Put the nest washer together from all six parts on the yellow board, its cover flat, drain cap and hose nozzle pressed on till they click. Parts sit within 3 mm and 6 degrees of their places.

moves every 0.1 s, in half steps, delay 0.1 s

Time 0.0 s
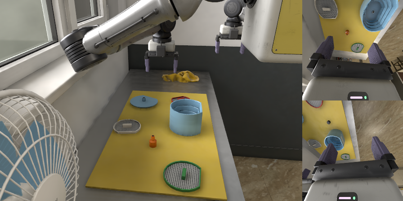C526 R581564512500600500599500488094e639546462 L506572476500600500599500488094e451537417

hold
B500500494
B500500480
B500500462
B500500447
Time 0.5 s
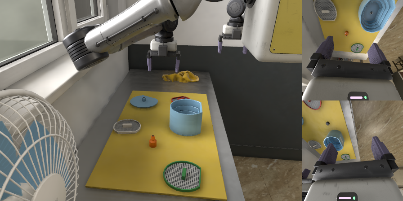C526 R588564513500600500598500482094e643546459 L512572480500600500598500482094e453537425

B500500440
B500500441
B500500449
B500500463
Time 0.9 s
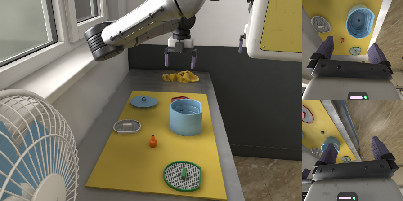C526 R611563511500600500594500465094e656546449 L530572492500600500594500466094e462537448

B500500482
hold
hold
hold
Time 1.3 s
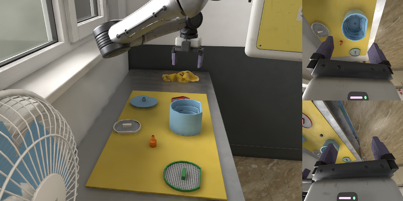C526 R615564510500600500593500463094e658546446 L533572494500600500593500463094e464537452

hold
L501516510500510500460
L503538522500522500460
L507564537500538500460
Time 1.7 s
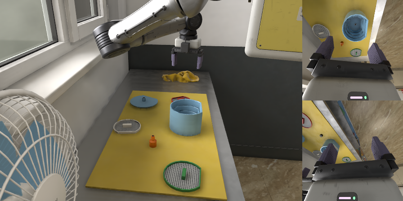C526 R615564510500600500593500463094e658546446 L533576496500600500590500456094e465538452

L510584549500552500500
L511596557500562500460
L512604563502566500460
L511610559502568500500
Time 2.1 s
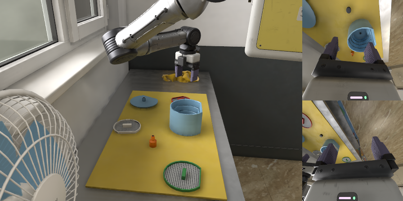C526 R615564510500600500593500463094e658546446 L535596508500600500562500422063e473545456

L510612551500568500500
L506608533502566500500
L502600516502560500500
L498576502502544500500
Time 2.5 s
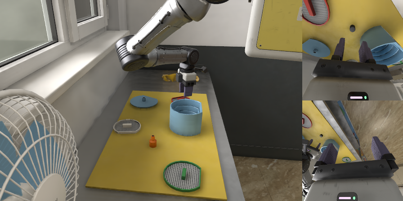C526 R615563510500600500593500463094e658546446 L537619516500600500519500402041e481552460

L500548500502528500500
L500522500500514500500
hold
hold
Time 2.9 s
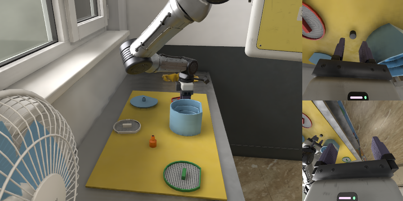C526 R615563510500600500593500463094e658546446 L537625516500600500505500400041e483554460

L500500500500500500500
hold
L500500500
hold
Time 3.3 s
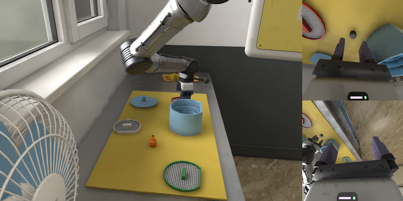C526 R615564510500600500593500463094e658546446 L537625516500600500505500400041e483554460

hold
L500516498
L500534498
L500548498
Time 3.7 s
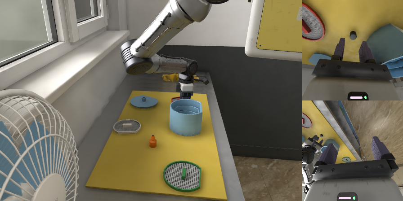C526 R615564510500600500593500463094e658546446 L537629516500600500506500400041e484555460

L500550500500500500460
L500540500
L500528500
L500514500
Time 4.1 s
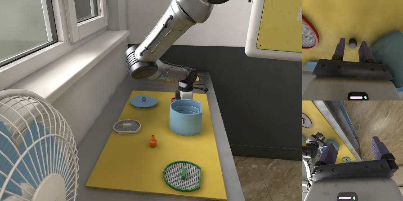C526 R615564510500600500593500463094e658546446 L537638516500600500505500400030e488558459

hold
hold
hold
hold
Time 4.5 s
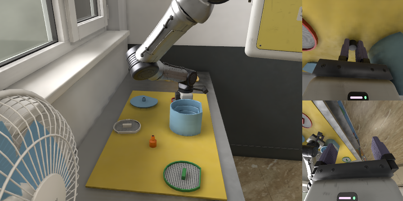C526 R615564510500600500593500463094e658546446 L537638515500600500506500400020e488559459

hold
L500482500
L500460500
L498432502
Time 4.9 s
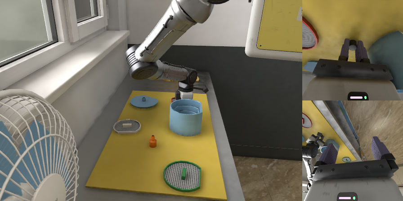C526 R615564510500600500593500463094e658546446 L537634515500600500506500400021e487557459

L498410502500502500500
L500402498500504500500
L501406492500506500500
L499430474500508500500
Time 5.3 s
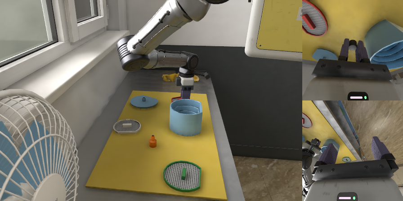C526 R615564510500600500593500463094e658546446 L537614515500600501503501400020e479549461

L498454452498510500500
L497478424498512500500
L496494404500512498500
L495500396500512498500
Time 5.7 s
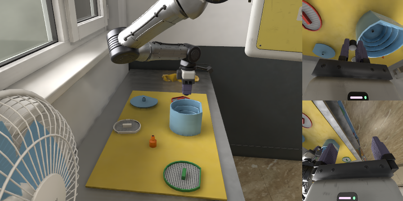C526 R615563510500600500593500463094e658546446 L536608500500600501495501400020e470542456

L494500406498512500500
L498500432498508500500
L499502458500506500500
L500502480
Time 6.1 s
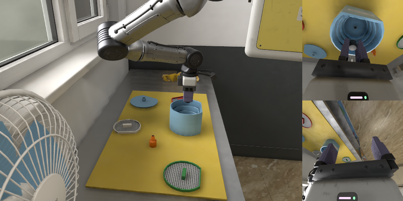C526 R615564510500600500593500463094e658546446 L535608484500600500488500401020e464538451

L499500494
hold
hold
hold
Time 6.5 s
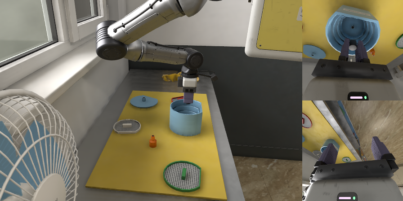C526 R615564510500600500593500463094e658546446 L535608484500600500488500401020e464538451

L500518500
L502538500
L502556498e516536484
L502564498
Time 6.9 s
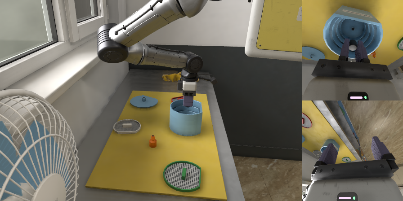C526 R615564510500600500593500463094e658546446 L535615484500600500488500401020e466542449

L500568498
L500566502500500500500
L500556502
L500542500
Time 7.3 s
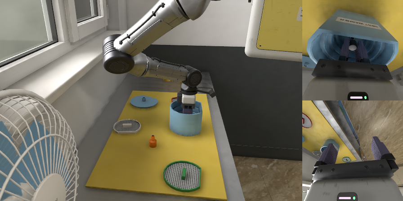C526 R615564510500600500593500463094e658546446 L536629484500600500488500401020e471550447

L500528500
L498520500
L500516500
L502514500
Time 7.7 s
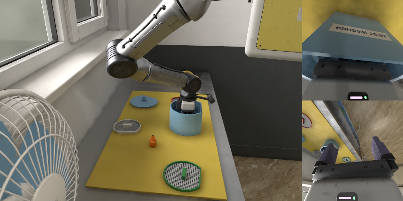C526 R615564510500600500593500463094e658546446 L535634483500600500488500401020e472552446

L502514500
L502512500
L502512500
hold
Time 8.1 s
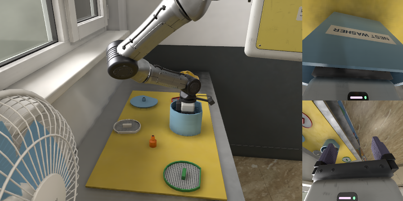C526 R614564510500600500593500463094e658546446 L535635483500600500488500401020e473553446

hold
L502506500500500500514
L502502500500500500513
hold
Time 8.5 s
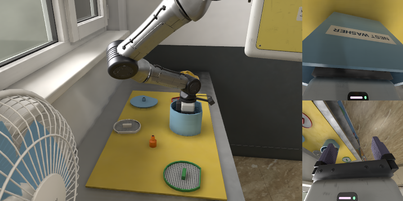C526 R615564510500600500593500463094e658546446 L535635483500600499487499401020e473553446

hold
hold
L500500500
hold
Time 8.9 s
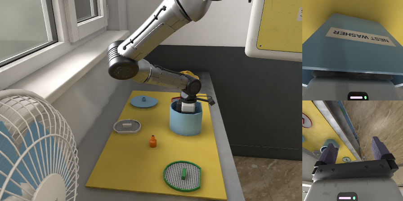C526 R615564510500600500593500463094e658546446 L535636483500600500487500401033e473553446

hold
hold
L500480500
L498454500
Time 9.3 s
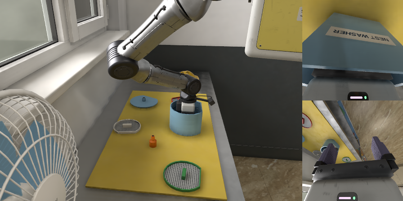C526 R615564510500600500593500463094e658546446 L535634483500600500487500401033e472552446

L498424502500498500500
L500404504500496500500
L500406520500492500500
L501424540500486500500
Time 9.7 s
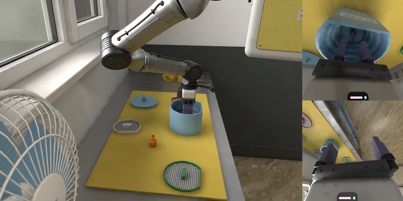C526 R615564510500600500593500463094e658546446 L535616485500600500491500400033e467543449

L503454570500482500500
L504478598500480500500
L504492616500480500500
L504498627500480500500
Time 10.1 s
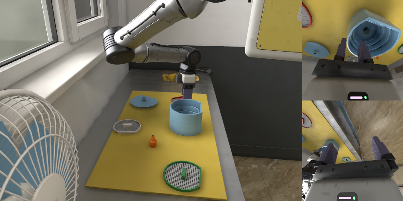C526 R615564510500600500593500463094e658546446 L536609504500600500505500400033e472544457

L502504629500478500500
L502510629500478500500
L504522627502480500500
L503532623502480500500
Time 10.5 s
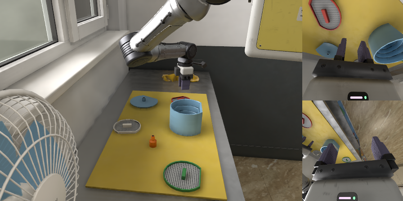C526 R615564510500600500593500463094e658546446 L536611532500600499521499402033e487550469

L503550604502480502500
L502562578502480502500
L501558544502486502500
L500544518502492502500
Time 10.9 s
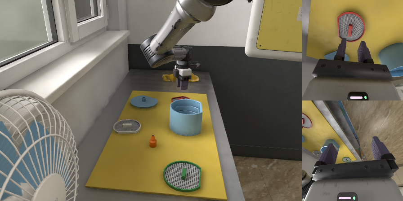C526 R615563510500600500593500463094e658546446 L537622550500600499534499406033e505553478

L497526504502496502500
L498510500
hold
L500500500500500500500
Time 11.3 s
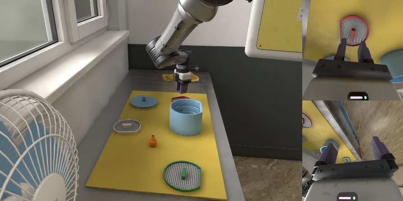C526 R615564510500600500593500463094e658546446 L537626550500600500535500407033e507554478

hold
hold
L500518500
L500536500
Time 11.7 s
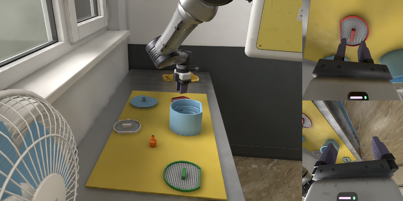C526 R615564510500600500593500463094e658546446 L536627550500600500536500407033e508554478

L502550500
L502552500500498500467
L502542500
L500528500
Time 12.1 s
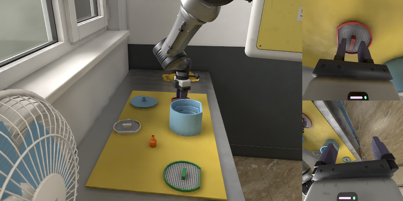C526 R615564510500600500593500463094e658546446 L537637550500600500536500407033e516556480

L498514500
hold
hold
hold
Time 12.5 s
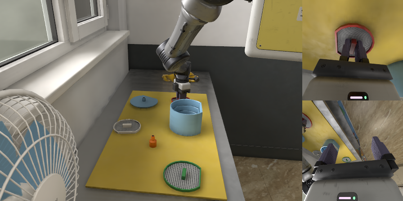C526 R615564510500600500593500463094e658546446 L537639550500600500536500407012e517556480

hold
hold
L500482500
L500462498
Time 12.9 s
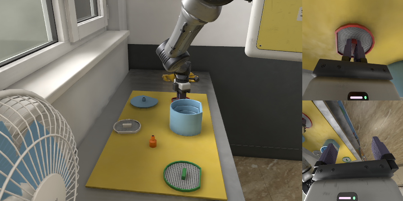C526 R615564510500600500593500463094e658546446 L537638550500600500536500407011e516556479

L499438490
L497422478500504500500
L497416460500518500500
L499420442498536498500
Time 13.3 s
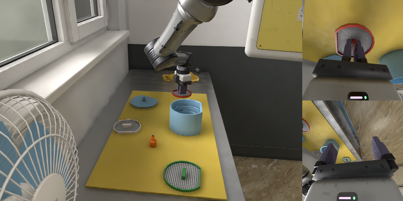C526 R615563510500600500593500463094e658546446 L537622545499600501531501405011e501554475

L499434424498562498500
L497448412498584500500
L498464402498594500500
L499478395498598500500
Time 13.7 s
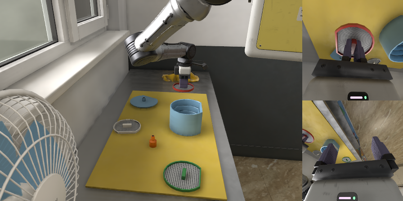C526 R615564510500600500593500463094e658546446 L536610527499600501476501403011e483547467

L499490393498598498500
L497496394498598498500
L497500394498598500500
L499500395498598500500
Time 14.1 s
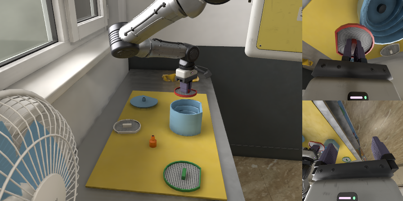C526 R615564510500600500593500463094e658546446 L536609504500600501417500444011e471538461

L500502401498596500500
L497500414500588500500
L498500436500566498500
L499500458498542498500
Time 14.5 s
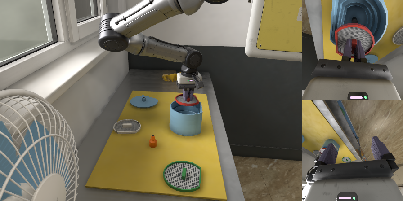C526 R615564510500600500593500463094e658546446 L535609486500600501400500503011e465532458

L500500480498520500500
hold
hold
L500520500500500500500
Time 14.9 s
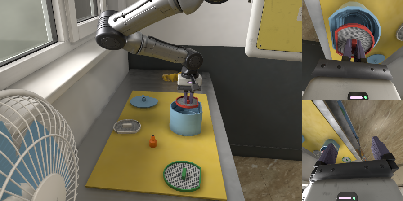C526 R615564510500600500593500463094e658546446 L535609483500600500401500512011e464531458

L500542500
L502560498
L500564500
L500556500
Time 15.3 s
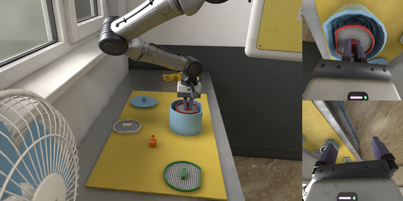C526 R615564510500600500593500463094e658546446 L535620483500600500401500512011e467537457

L500540500
L500530500
L498526500
L500524500
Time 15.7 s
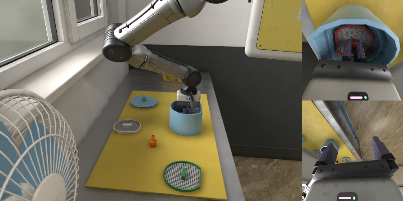C526 R615564510500600500593500463094e658546446 L535628483500600500401500512011e470542456

L500520500
L500512500
hold
hold
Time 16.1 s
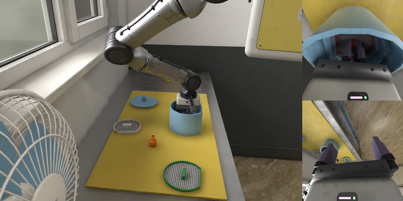C526 R615563510500600500593500463094e658546446 L535631483500600500401500512011e470543456

L500502500500500500522
hold
L502500500
hold
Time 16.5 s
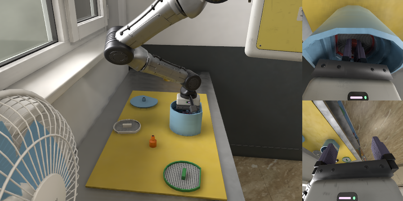C526 R615564510500600500593500463094e658546446 L535631483500600500401500512011e470543456

hold
hold
hold
hold
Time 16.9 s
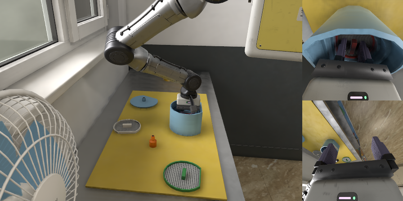C526 R615564510500600500593500463094e658546446 L536631483500600500401500512033e471543456

L500500500
hold
hold
L500482500
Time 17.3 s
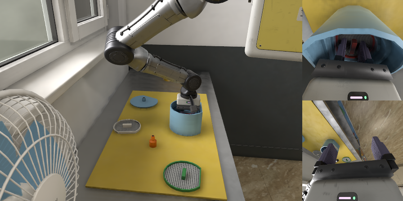C526 R615564510500600500593500463094e658546446 L536631483500600500401500512033e471543456

L500460500
L496432502500494500500
L490416501500488500500
L472424499500470500500
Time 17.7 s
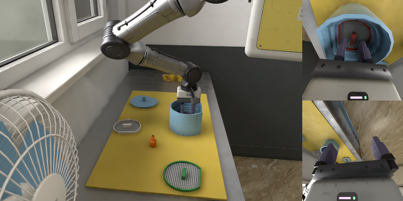C526 R615564510500600500593500463094e658546446 L535617484500600500400500508033e466535457

L451444498500450500500
L421468496498436500500
L397486497498428500500
L381496499500426500500
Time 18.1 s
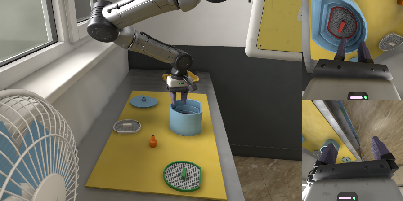C526 R615564510500600500593500463094e658546446 L519609483500600500407500464033e457518454

L379500499500426500500
L377506499500426500500
L377512499500424500500
L379522499500426500500
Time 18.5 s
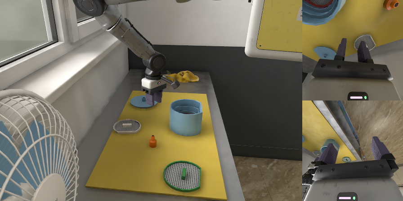C526 R615564510500600500593500463094e658546446 L493610483500600500440500420033e452500453

L385534498500426500500
L407548497500428500500
L431558496500434500500
L462554499500452500500
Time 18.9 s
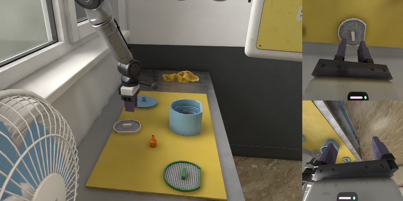C526 R615564510500600500593500463094e658546446 L472620483501600500490500401033e452501452

L486542500500470502500
L498522500500484502500
hold
hold
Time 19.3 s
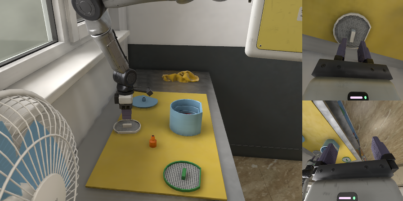C526 R615564510500600500593500463094e658546446 L470626482500600500505500400033e452506451

hold
L500500500
hold
hold
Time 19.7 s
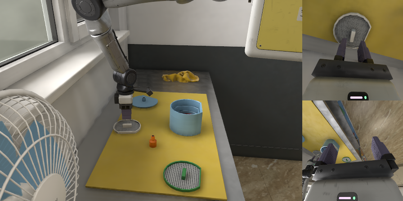C526 R615564510500600500593500463094e658546446 L470626482500600500505500400033e452506451

L500518500
L500536500
L502548500
L500550500500502500467
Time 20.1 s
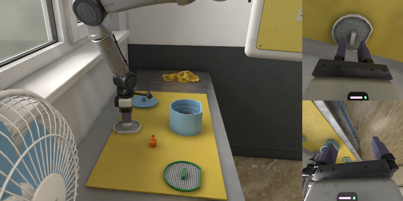C526 R615564510500600500593500463094e658546446 L470632482500600500505500400033e453513450

L500542500
L500528498500500500500
L498514500
hold
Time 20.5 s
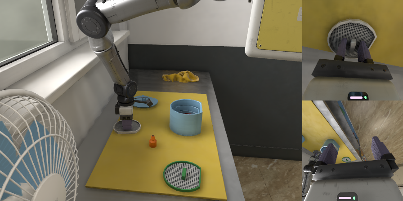C526 R615564510500600500593500463094e658546446 L470639482500600500504500400024e455520449

L500500500
hold
hold
hold
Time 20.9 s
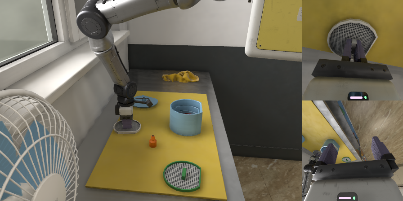C526 R615564510500600500593500463094e658546446 L470639482500600500504500400011e455520449

L500482500
L502460500
L512432502
L529412502500496500500
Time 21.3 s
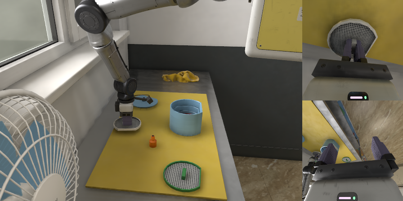C526 R615564510500600500593500463094e658546446 L471631482500600500504500400011e453512450

L553406502500482500500
L577414501500466498500
L597434502498446498500
L611454502498430498500
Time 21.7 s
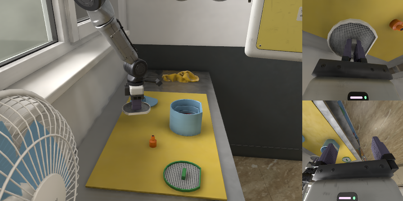C526 R615564510500600500593500463094e658546446 L486613483500600500528500404011e452498453

L621472501500424500500
L621486501500422500500
L623496503500420500500
L621500503500420500500
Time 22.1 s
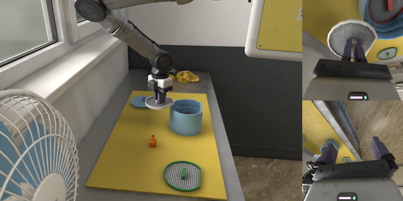C526 R615564510500600500593500463094e658546446 L512609483499600500576500436011e455513453

L613500502502424500500
L599500502502430498500
L571500501500446498500
L542500501500466500500
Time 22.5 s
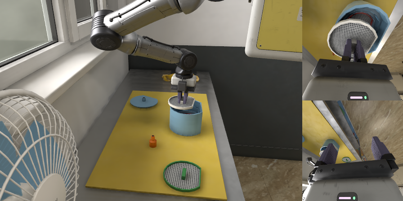C526 R615564510500600500593500463094e658546446 L533609483500600500598500480011e463533453

L520500501500484500500
hold
hold
L498500500500500500500
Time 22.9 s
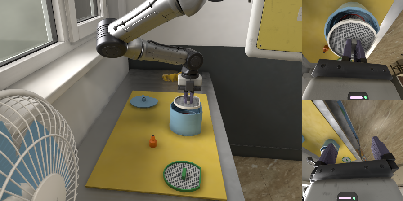C526 R615564510500600500593500463094e658546446 L535609484500600500599500487011e464536453

L500502500
L500516500
L500530500
L500542498
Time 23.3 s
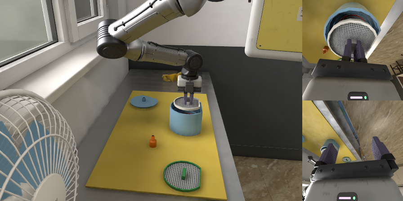C526 R615564510500600500593500463094e658546446 L535612484500600500599500488011e465538452

L500546500
L500538500
L500526500
L500522500
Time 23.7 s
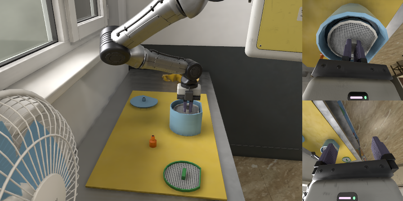C526 R615564510500600500593500463094e658546446 L535620484500600500599500488011e467543451

L500520500
L500520500
L500518500
hold
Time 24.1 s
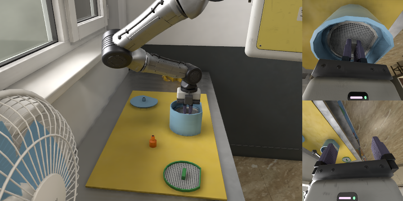C526 R615564510500600500593500463094e658546446 L535625484500600500599500488011e469545450

L500502500
L500500500500498500500
hold
hold
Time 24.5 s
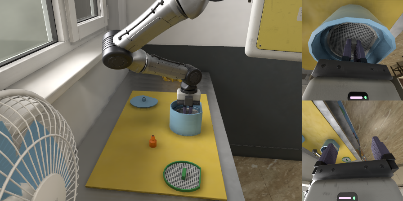C526 R615564510500600500593500463094e658546446 L535625484500600500599500488011e469545450

L500502500500500500522
L500500500
hold
L502500500
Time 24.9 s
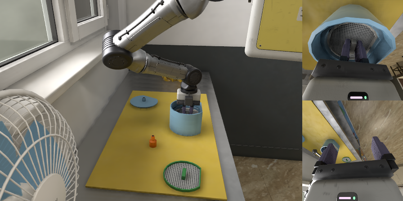C526 R615564510500600500593500463094e658546446 L535625484500600500599500488026e469545450

hold
L500500500
hold
hold
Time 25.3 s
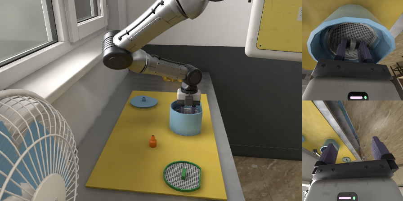C526 R615564510500600500593500463094e658546446 L536625484500600500599500488033e469545450

L500480500
L500458498
L497438488
L495432472500502500500
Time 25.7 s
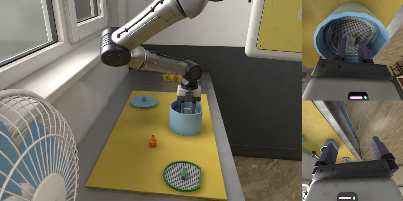C526 R615563510500600500593500463094e658546446 L535617482500600500599500488033e466541451

L493446444
L488470417500502500500
L484488391498504500500
L481498377498504500500
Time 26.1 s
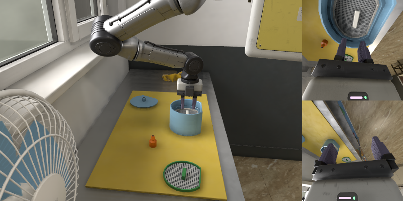C526 R615564510500600500593500463094e658546446 L533609466500600500599500486033e459532447

L480502373500504500500
L480504373500504500500
L480508375500504500500e485492464
L480512375500506500500
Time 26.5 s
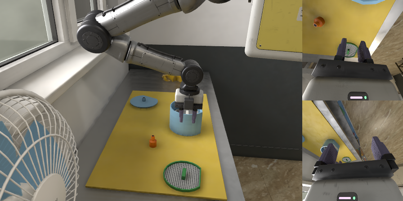C526 R615564510500600500593500463094e658546446 L528610439500600501599500483033e455529439

L482520375
L483530379498504500500
L485544395498504500500
L486554417500504500500
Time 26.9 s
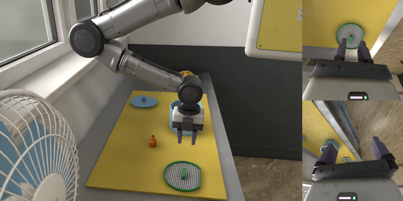C526 R615564510500600500593500463094e658546446 L525616413500600500598500480033e454532427

L492550451
L497540478500502500500
L499522494
hold
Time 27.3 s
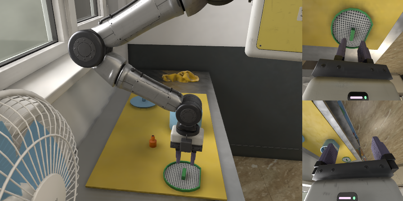C526 R615564510500600500593500463094e658546446 L524625406500600501598500478033e455537421

hold
hold
hold
L500518500
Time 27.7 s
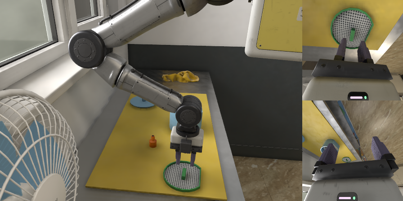C526 R615564510500600500593500463094e658546446 L524625406500600500598500478033e455537421

L498538500
L500552498
L500554500500500500467
L500544500e514522498
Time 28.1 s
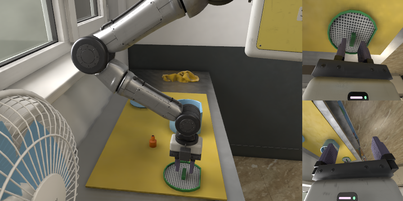C526 R615564510500600500593500463094e658546446 L524635406500600500598500478033e458542418

L500530500
hold
L498504498
hold
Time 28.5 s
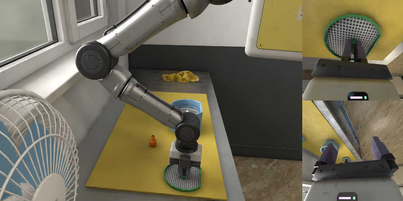C526 R615564510500600500593500463094e658546446 L524639406500600500598500478011e459544418

hold
L500500500
hold
hold
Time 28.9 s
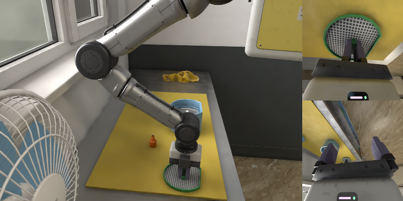C526 R615564510500600500593500463094e658546446 L523639406500600500598500478011e459544418

L500482502
L500460504
L502432514
L503414528
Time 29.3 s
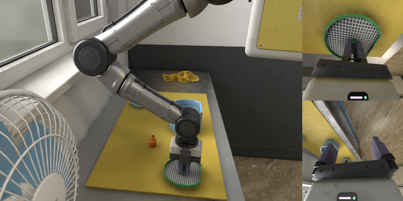C526 R615564510500600500593500463094e658546446 L524631407500600500598500478011e457539420

L508408551500498500500
L511414573
L514434595500498500500
L518454609500496500500
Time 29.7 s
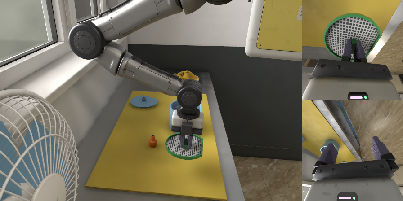C526 R615564510500600500593500463094e658546446 L526613422500600500598500480011e453530432

L521472616500496500500
L519484619500496500500
L519492621500496500500
L517498623502496500500
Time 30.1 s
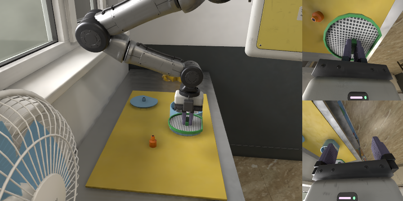C526 R615564510500600500593500463094e658546446 L530609447500600500598500483011e456528442

L519500621502496500500
L519500619500496500500e523520537
L518500609500494500500
L514500595
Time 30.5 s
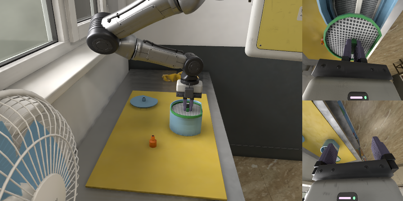C526 R615564510500600500593500463094e658546446 L534609473500600500599500486011e461533450

L510500567502498500500
L507498543502498500500
L502500520
L501500506
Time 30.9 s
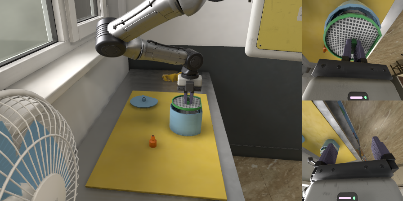C526 R615563510500600500593500463094e658546446 L535609483500600500599500488011e464536453

L500500500
hold
L500502500
L500512500
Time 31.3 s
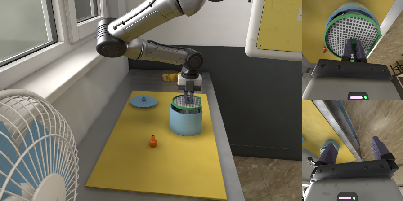C526 R615564510500600500593500463094e658546446 L535609484500600500599500488011e464536453

L500524500
L500528500
L500526500
L500524500
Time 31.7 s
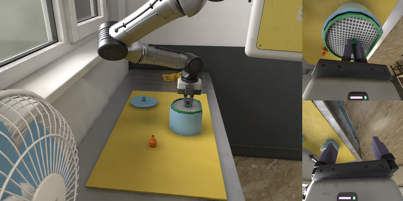C526 R615564510500600500593500463094e658546446 L535614483500600500599500488011e466539452

L500522500
L500522500
L500520500
hold
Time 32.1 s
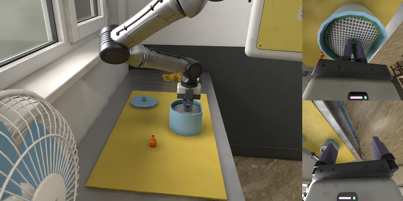C526 R615564510500600500593500463094e658546446 L535619484500600500599500488011e467542451

L500504500
hold
hold
L500502498500500500527
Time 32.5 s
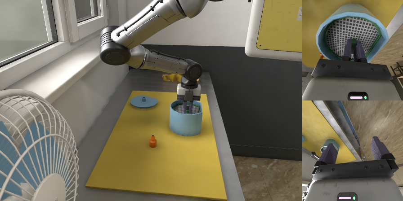C526 R615564510500600500593500463094e658546446 L535619484500600500599500488011e467542451

hold
L502500500
hold
hold
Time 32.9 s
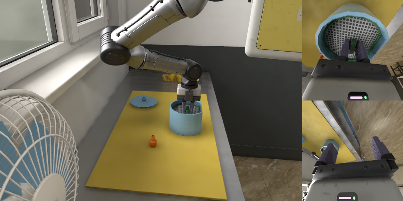C526 R615564510500600500593500463094e658546446 L536620483500600500599500488029e467542451

hold
hold
hold
L498482502
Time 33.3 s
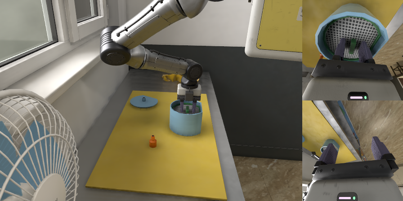C526 R615564510500600500593500463094e658546446 L536619484500600500599500488038e467542451

L495464507
L483454522
L469454540
L451470562
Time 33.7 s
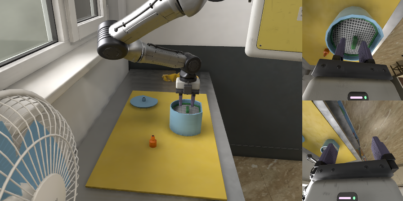C526 R615564510500600500593500463094e658546446 L532611488500600501599500488038e464535453

L437488580
L429496592
L427498596
L425502596
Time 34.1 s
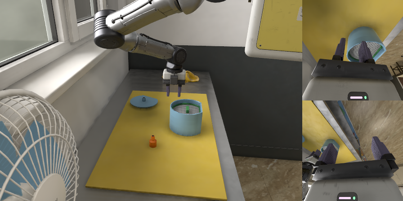C526 R615564510500600500593500463094e658546446 L517609507500600500599500488038e462529457

L425506596500500500500
L427508596
L427512596
L427520594
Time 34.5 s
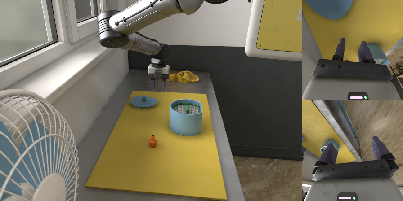C526 R615564510500600500593500463094e658546446 L501611528500600500599500488038e467532461

L430530589
L441544578
L453552562
L472548536
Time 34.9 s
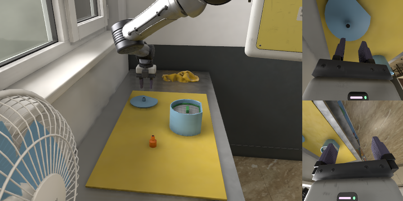C526 R615564510500600500593500463094e658546446 L488619545501600500599499488038e480540470

L490538513
L496522502
L500508500
hold
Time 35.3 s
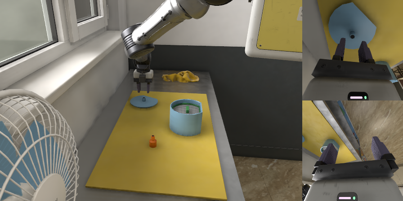C526 R615564510500600500593500463094e658546446 L486624547500600500599500488038e484543473

hold
hold
L500516502
L498534502
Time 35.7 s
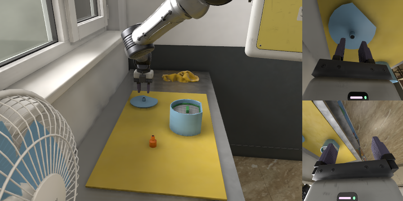C526 R615564510500600500593500463094e658546446 L486625547500600500599500488038e485543473

L502548502
L500550500500500500462
L500540502
L500528500
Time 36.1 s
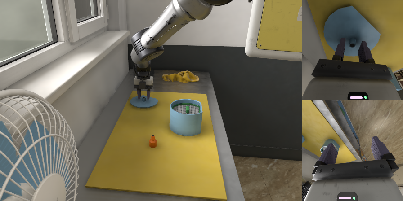C526 R615564510500600500593500463094e658546446 L487635547501600500599499488038e495548477

L500514500
hold
hold
hold
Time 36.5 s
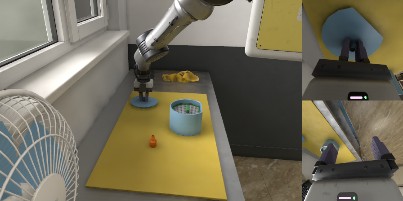C526 R615564510500600500593500463094e658546446 L487637547500600500599500488019e497548478

hold
hold
L500480500
L502458498
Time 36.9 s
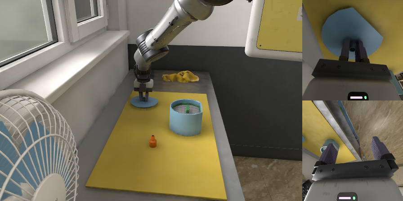C526 R615564510500600500593500463094e658546446 L487636547500600500599500488019e495548477

L503434492
L512416482e415456464
L528410464500508500500e410446459
L541414444498520500500e416444456
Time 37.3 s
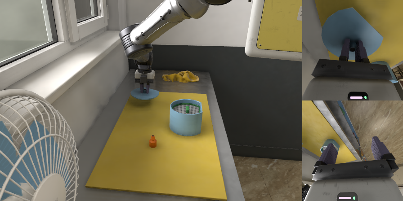C526 R615563510500600500593500463094e658546446 L490619543499600501599501485019e478539469

L557432424498532498500e426444459
L568450413498542498500
L573468406498550498500
L575482404498552498500
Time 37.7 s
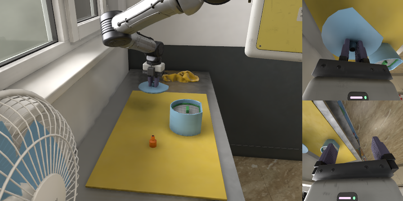C526 R615564510500600500593500463094e658546446 L503608525499600501590501457019e465529461

L576492400498552498500
L576498400500552498500
L578500400500552500500
L576500402498552500500
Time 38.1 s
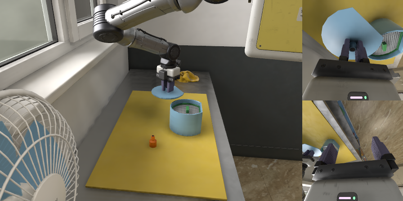C526 R615564510500600500593500463094e658546447 L519607504500600501568501426019e461526458

L573500406498550500500
L564500415500548498500
L550500435500538498500
L533500458498526500500
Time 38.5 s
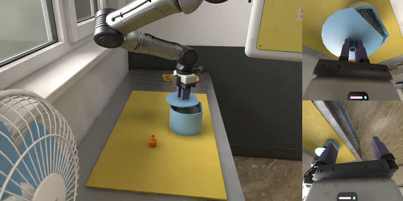C526 R615564510500600500593500463094e658546447 L533607486500600501539500408019e463530456

L518498480498514500500
L505498493
hold
hold
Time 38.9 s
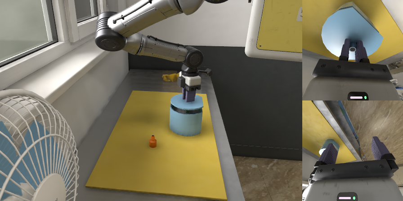C526 R615564510500600500593500463094e658546447 L535607483500600500533500406019e464532456

L500512500
L500522500
L502520498
L500514500
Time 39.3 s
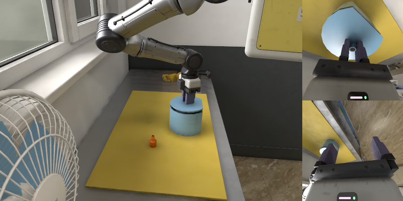C526 R615564510500600500593500463094e658546446 L535610483500600500533500406019e464534456

L500512502
L500510500
L500506500
L500502500
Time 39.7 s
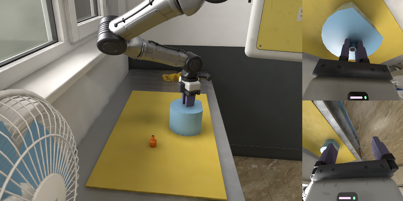C526 R615564510500600500593500463094e658546446 L535612483500600500533500406019e465535456

hold
hold
L500502500500500500528
L500500500
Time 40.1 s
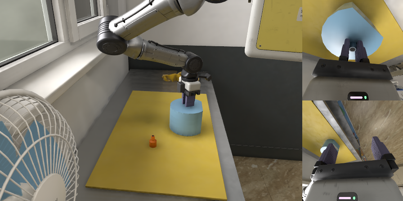C526 R615564510500600500593500463094e658546446 L535612483500600500533500406019e465535456

hold
hold
hold
hold
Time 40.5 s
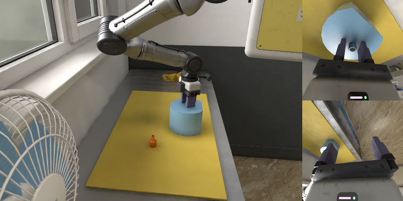C526 R615564510500600500593500463094e658546446 L535612483500600500533500406044e465535456

hold
hold
L498482496
L491464491
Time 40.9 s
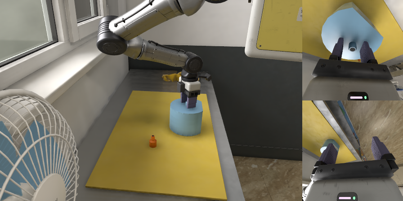C526 R615564510500600500593500463094e658546447 L535611483500600500533500406047e464534456

L473458477
L455464459
L432478438
L416494424
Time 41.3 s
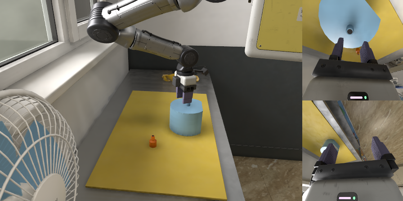C526 R615563510500600500593500463094e658546446 L526603475500600500533500406047e457519454

L409504417500500500500
L409512417
L416530426
L425550435
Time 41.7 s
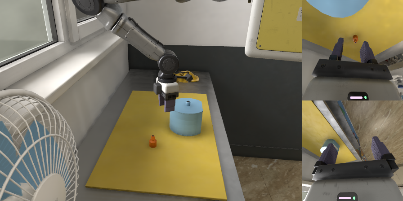C526 R615563510500600500593500463094e658546446 L507607457500600500533500406047e452500452

L447568450
L468578468
L484566484
L493544495
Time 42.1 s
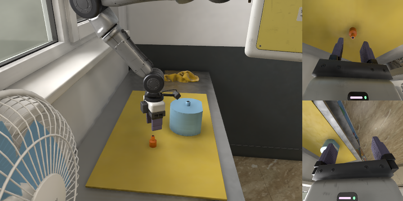C526 R615564510500600500593500463094e658546447 L498621450500600500533500406047e452508448

L498522500
hold
hold
hold
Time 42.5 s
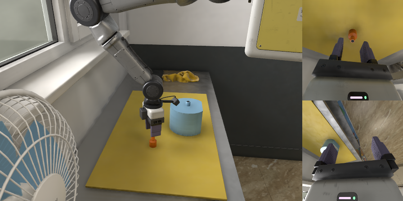C526 R615564510500600500593500463094e658546446 L498624450500600500533500406047e452511448

hold
L500518500
L500540500
L502556498
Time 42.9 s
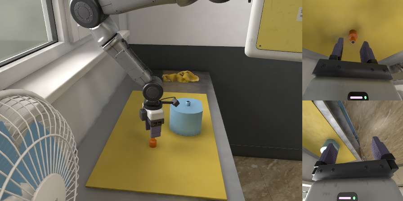C526 R615564510500600500593500463094e658546447 L498628450500600500533500406047e452514447

L502558498500500500460
L500548500500500500460
L500532500500500500460
L500516500500500500460
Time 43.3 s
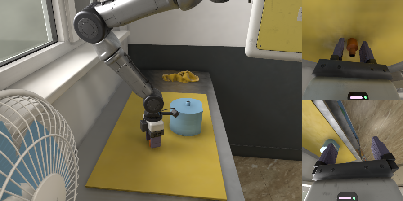C526 R615564510500600500593500463094e658546447 L498639449500600500533500406034e454524444

L500504500500500500465
hold
hold
hold
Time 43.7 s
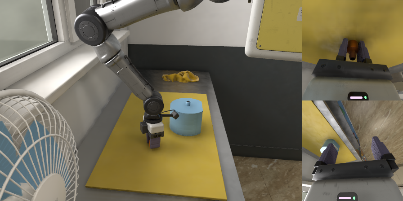C526 R615564510500600500593500463094e658546446 L498639449500600500533500406027e454524444

hold
L500480502
L500454502
L500422504
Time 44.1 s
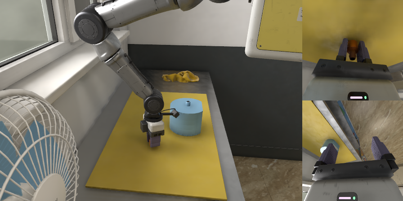C526 R615564510500600500593500463094e658546446 L499635450500600500533500406027e453520445

L507400507
L523390521
L541392537500500500500
L563410557
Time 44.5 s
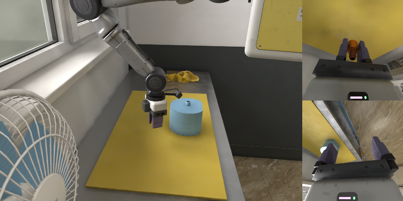C526 R615564510500600500593500463094e658546446 L503612454500600500533500406027e452502451

L579436571
L591462581
L595484585
L591496583
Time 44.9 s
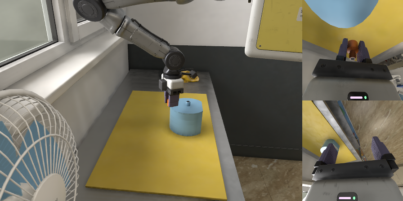C526 R615564510500600500593500463094e658546447 L521602471500600500533500406027e454513453

L582498574e543596523
L559500555
L536500534
L518500516
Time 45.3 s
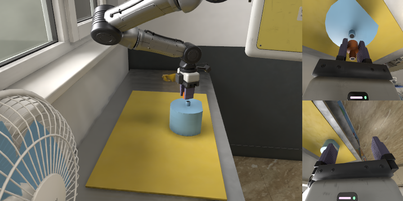C526 R615563510500600500593500463094e658546446 L535602483500600500533500406027e462528457

hold
hold
hold
hold
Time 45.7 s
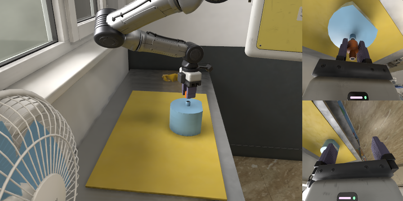C526 R615564510500600500593500463094e658546446 L535602484500600500533500406027e463529457

L500514500
L502526500
L504526500
L502520500
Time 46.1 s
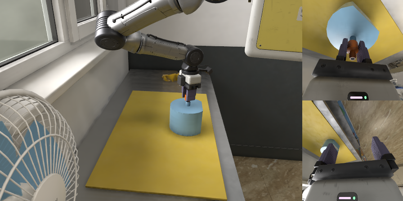C526 R615564510500600500593500463094e658546446 L536606483500600500533500406027e464532457

L498518500
L500516500
L502516500
L502518500
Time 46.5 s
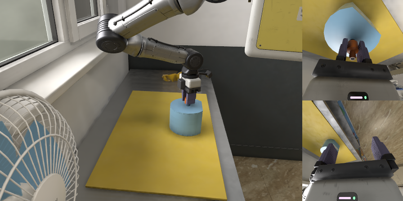C526 R615564510500600500593500463094e658546446 L536609484500600500533500406027e465534456

L500520500
L500518500
L500516500
hold
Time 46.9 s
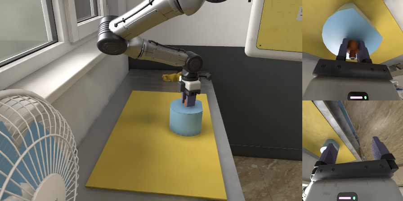C526 R615564510500600500593500463094e658546446 L536611484500600500533500406027e465535456

hold
L502506500500500500528
L502502500
L502500500
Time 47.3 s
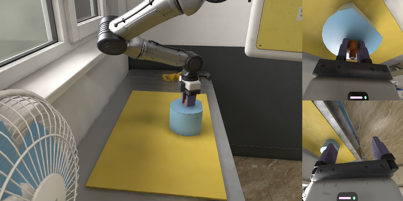C526 R615564510500600500593500463094e658546446 L536612484500600500533500406032e465535456

hold
hold
hold
hold
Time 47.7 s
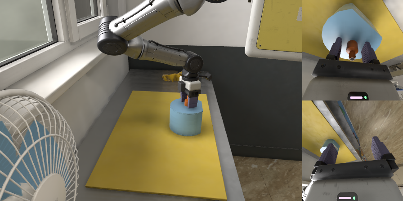C526 R615563510500600500593500463094e658546446 L536612484500600500533500406055e465535456

hold
L500482500
L500458500
L498430500
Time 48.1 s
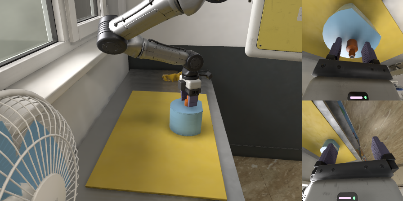C526 R615564510500600500593500463094e658546446 L536607484500600500533500406055e464533456

L498410500
L500400500
L500406502
L500430500
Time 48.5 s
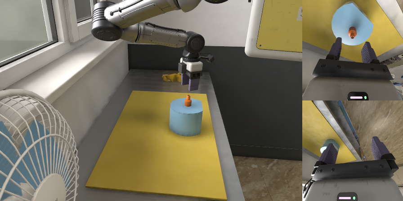C526 R615564510500600500593500463094e658546446 L536587484500600500533500406055e460521459

L500456500
L502480500
hold
hold
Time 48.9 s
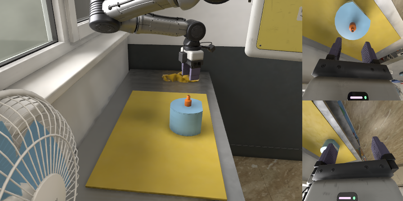C526 R615564510500600500593500463094e658546446 L536581484500600500533500406055e460518459

hold
hold
hold
hold
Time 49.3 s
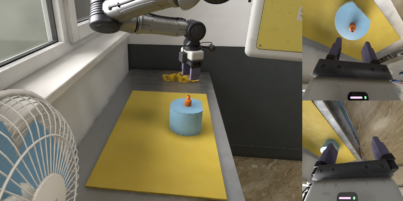C526 R615564510500600500593500463094e658546446 L536581484500600500533500406055e460518459

hold
hold
hold
hold
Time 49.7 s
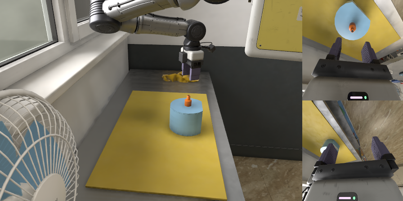C526 R615564510500600500593500463094e658546446 L536581484500600500533500406055e460518459

hold
hold
hold
hold
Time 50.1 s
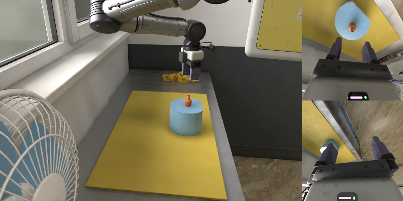C526 R615564510500600500593500463094e658546446 L536581484500600500533500406055e460518459

hold
hold
hold
hold
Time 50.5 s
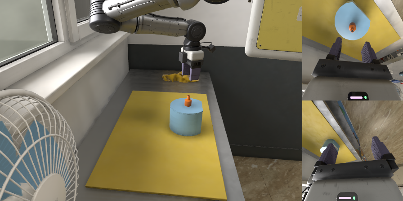C526 R615564510500600500593500463094e658546446 L536581484500600500533500406055e460518459

done
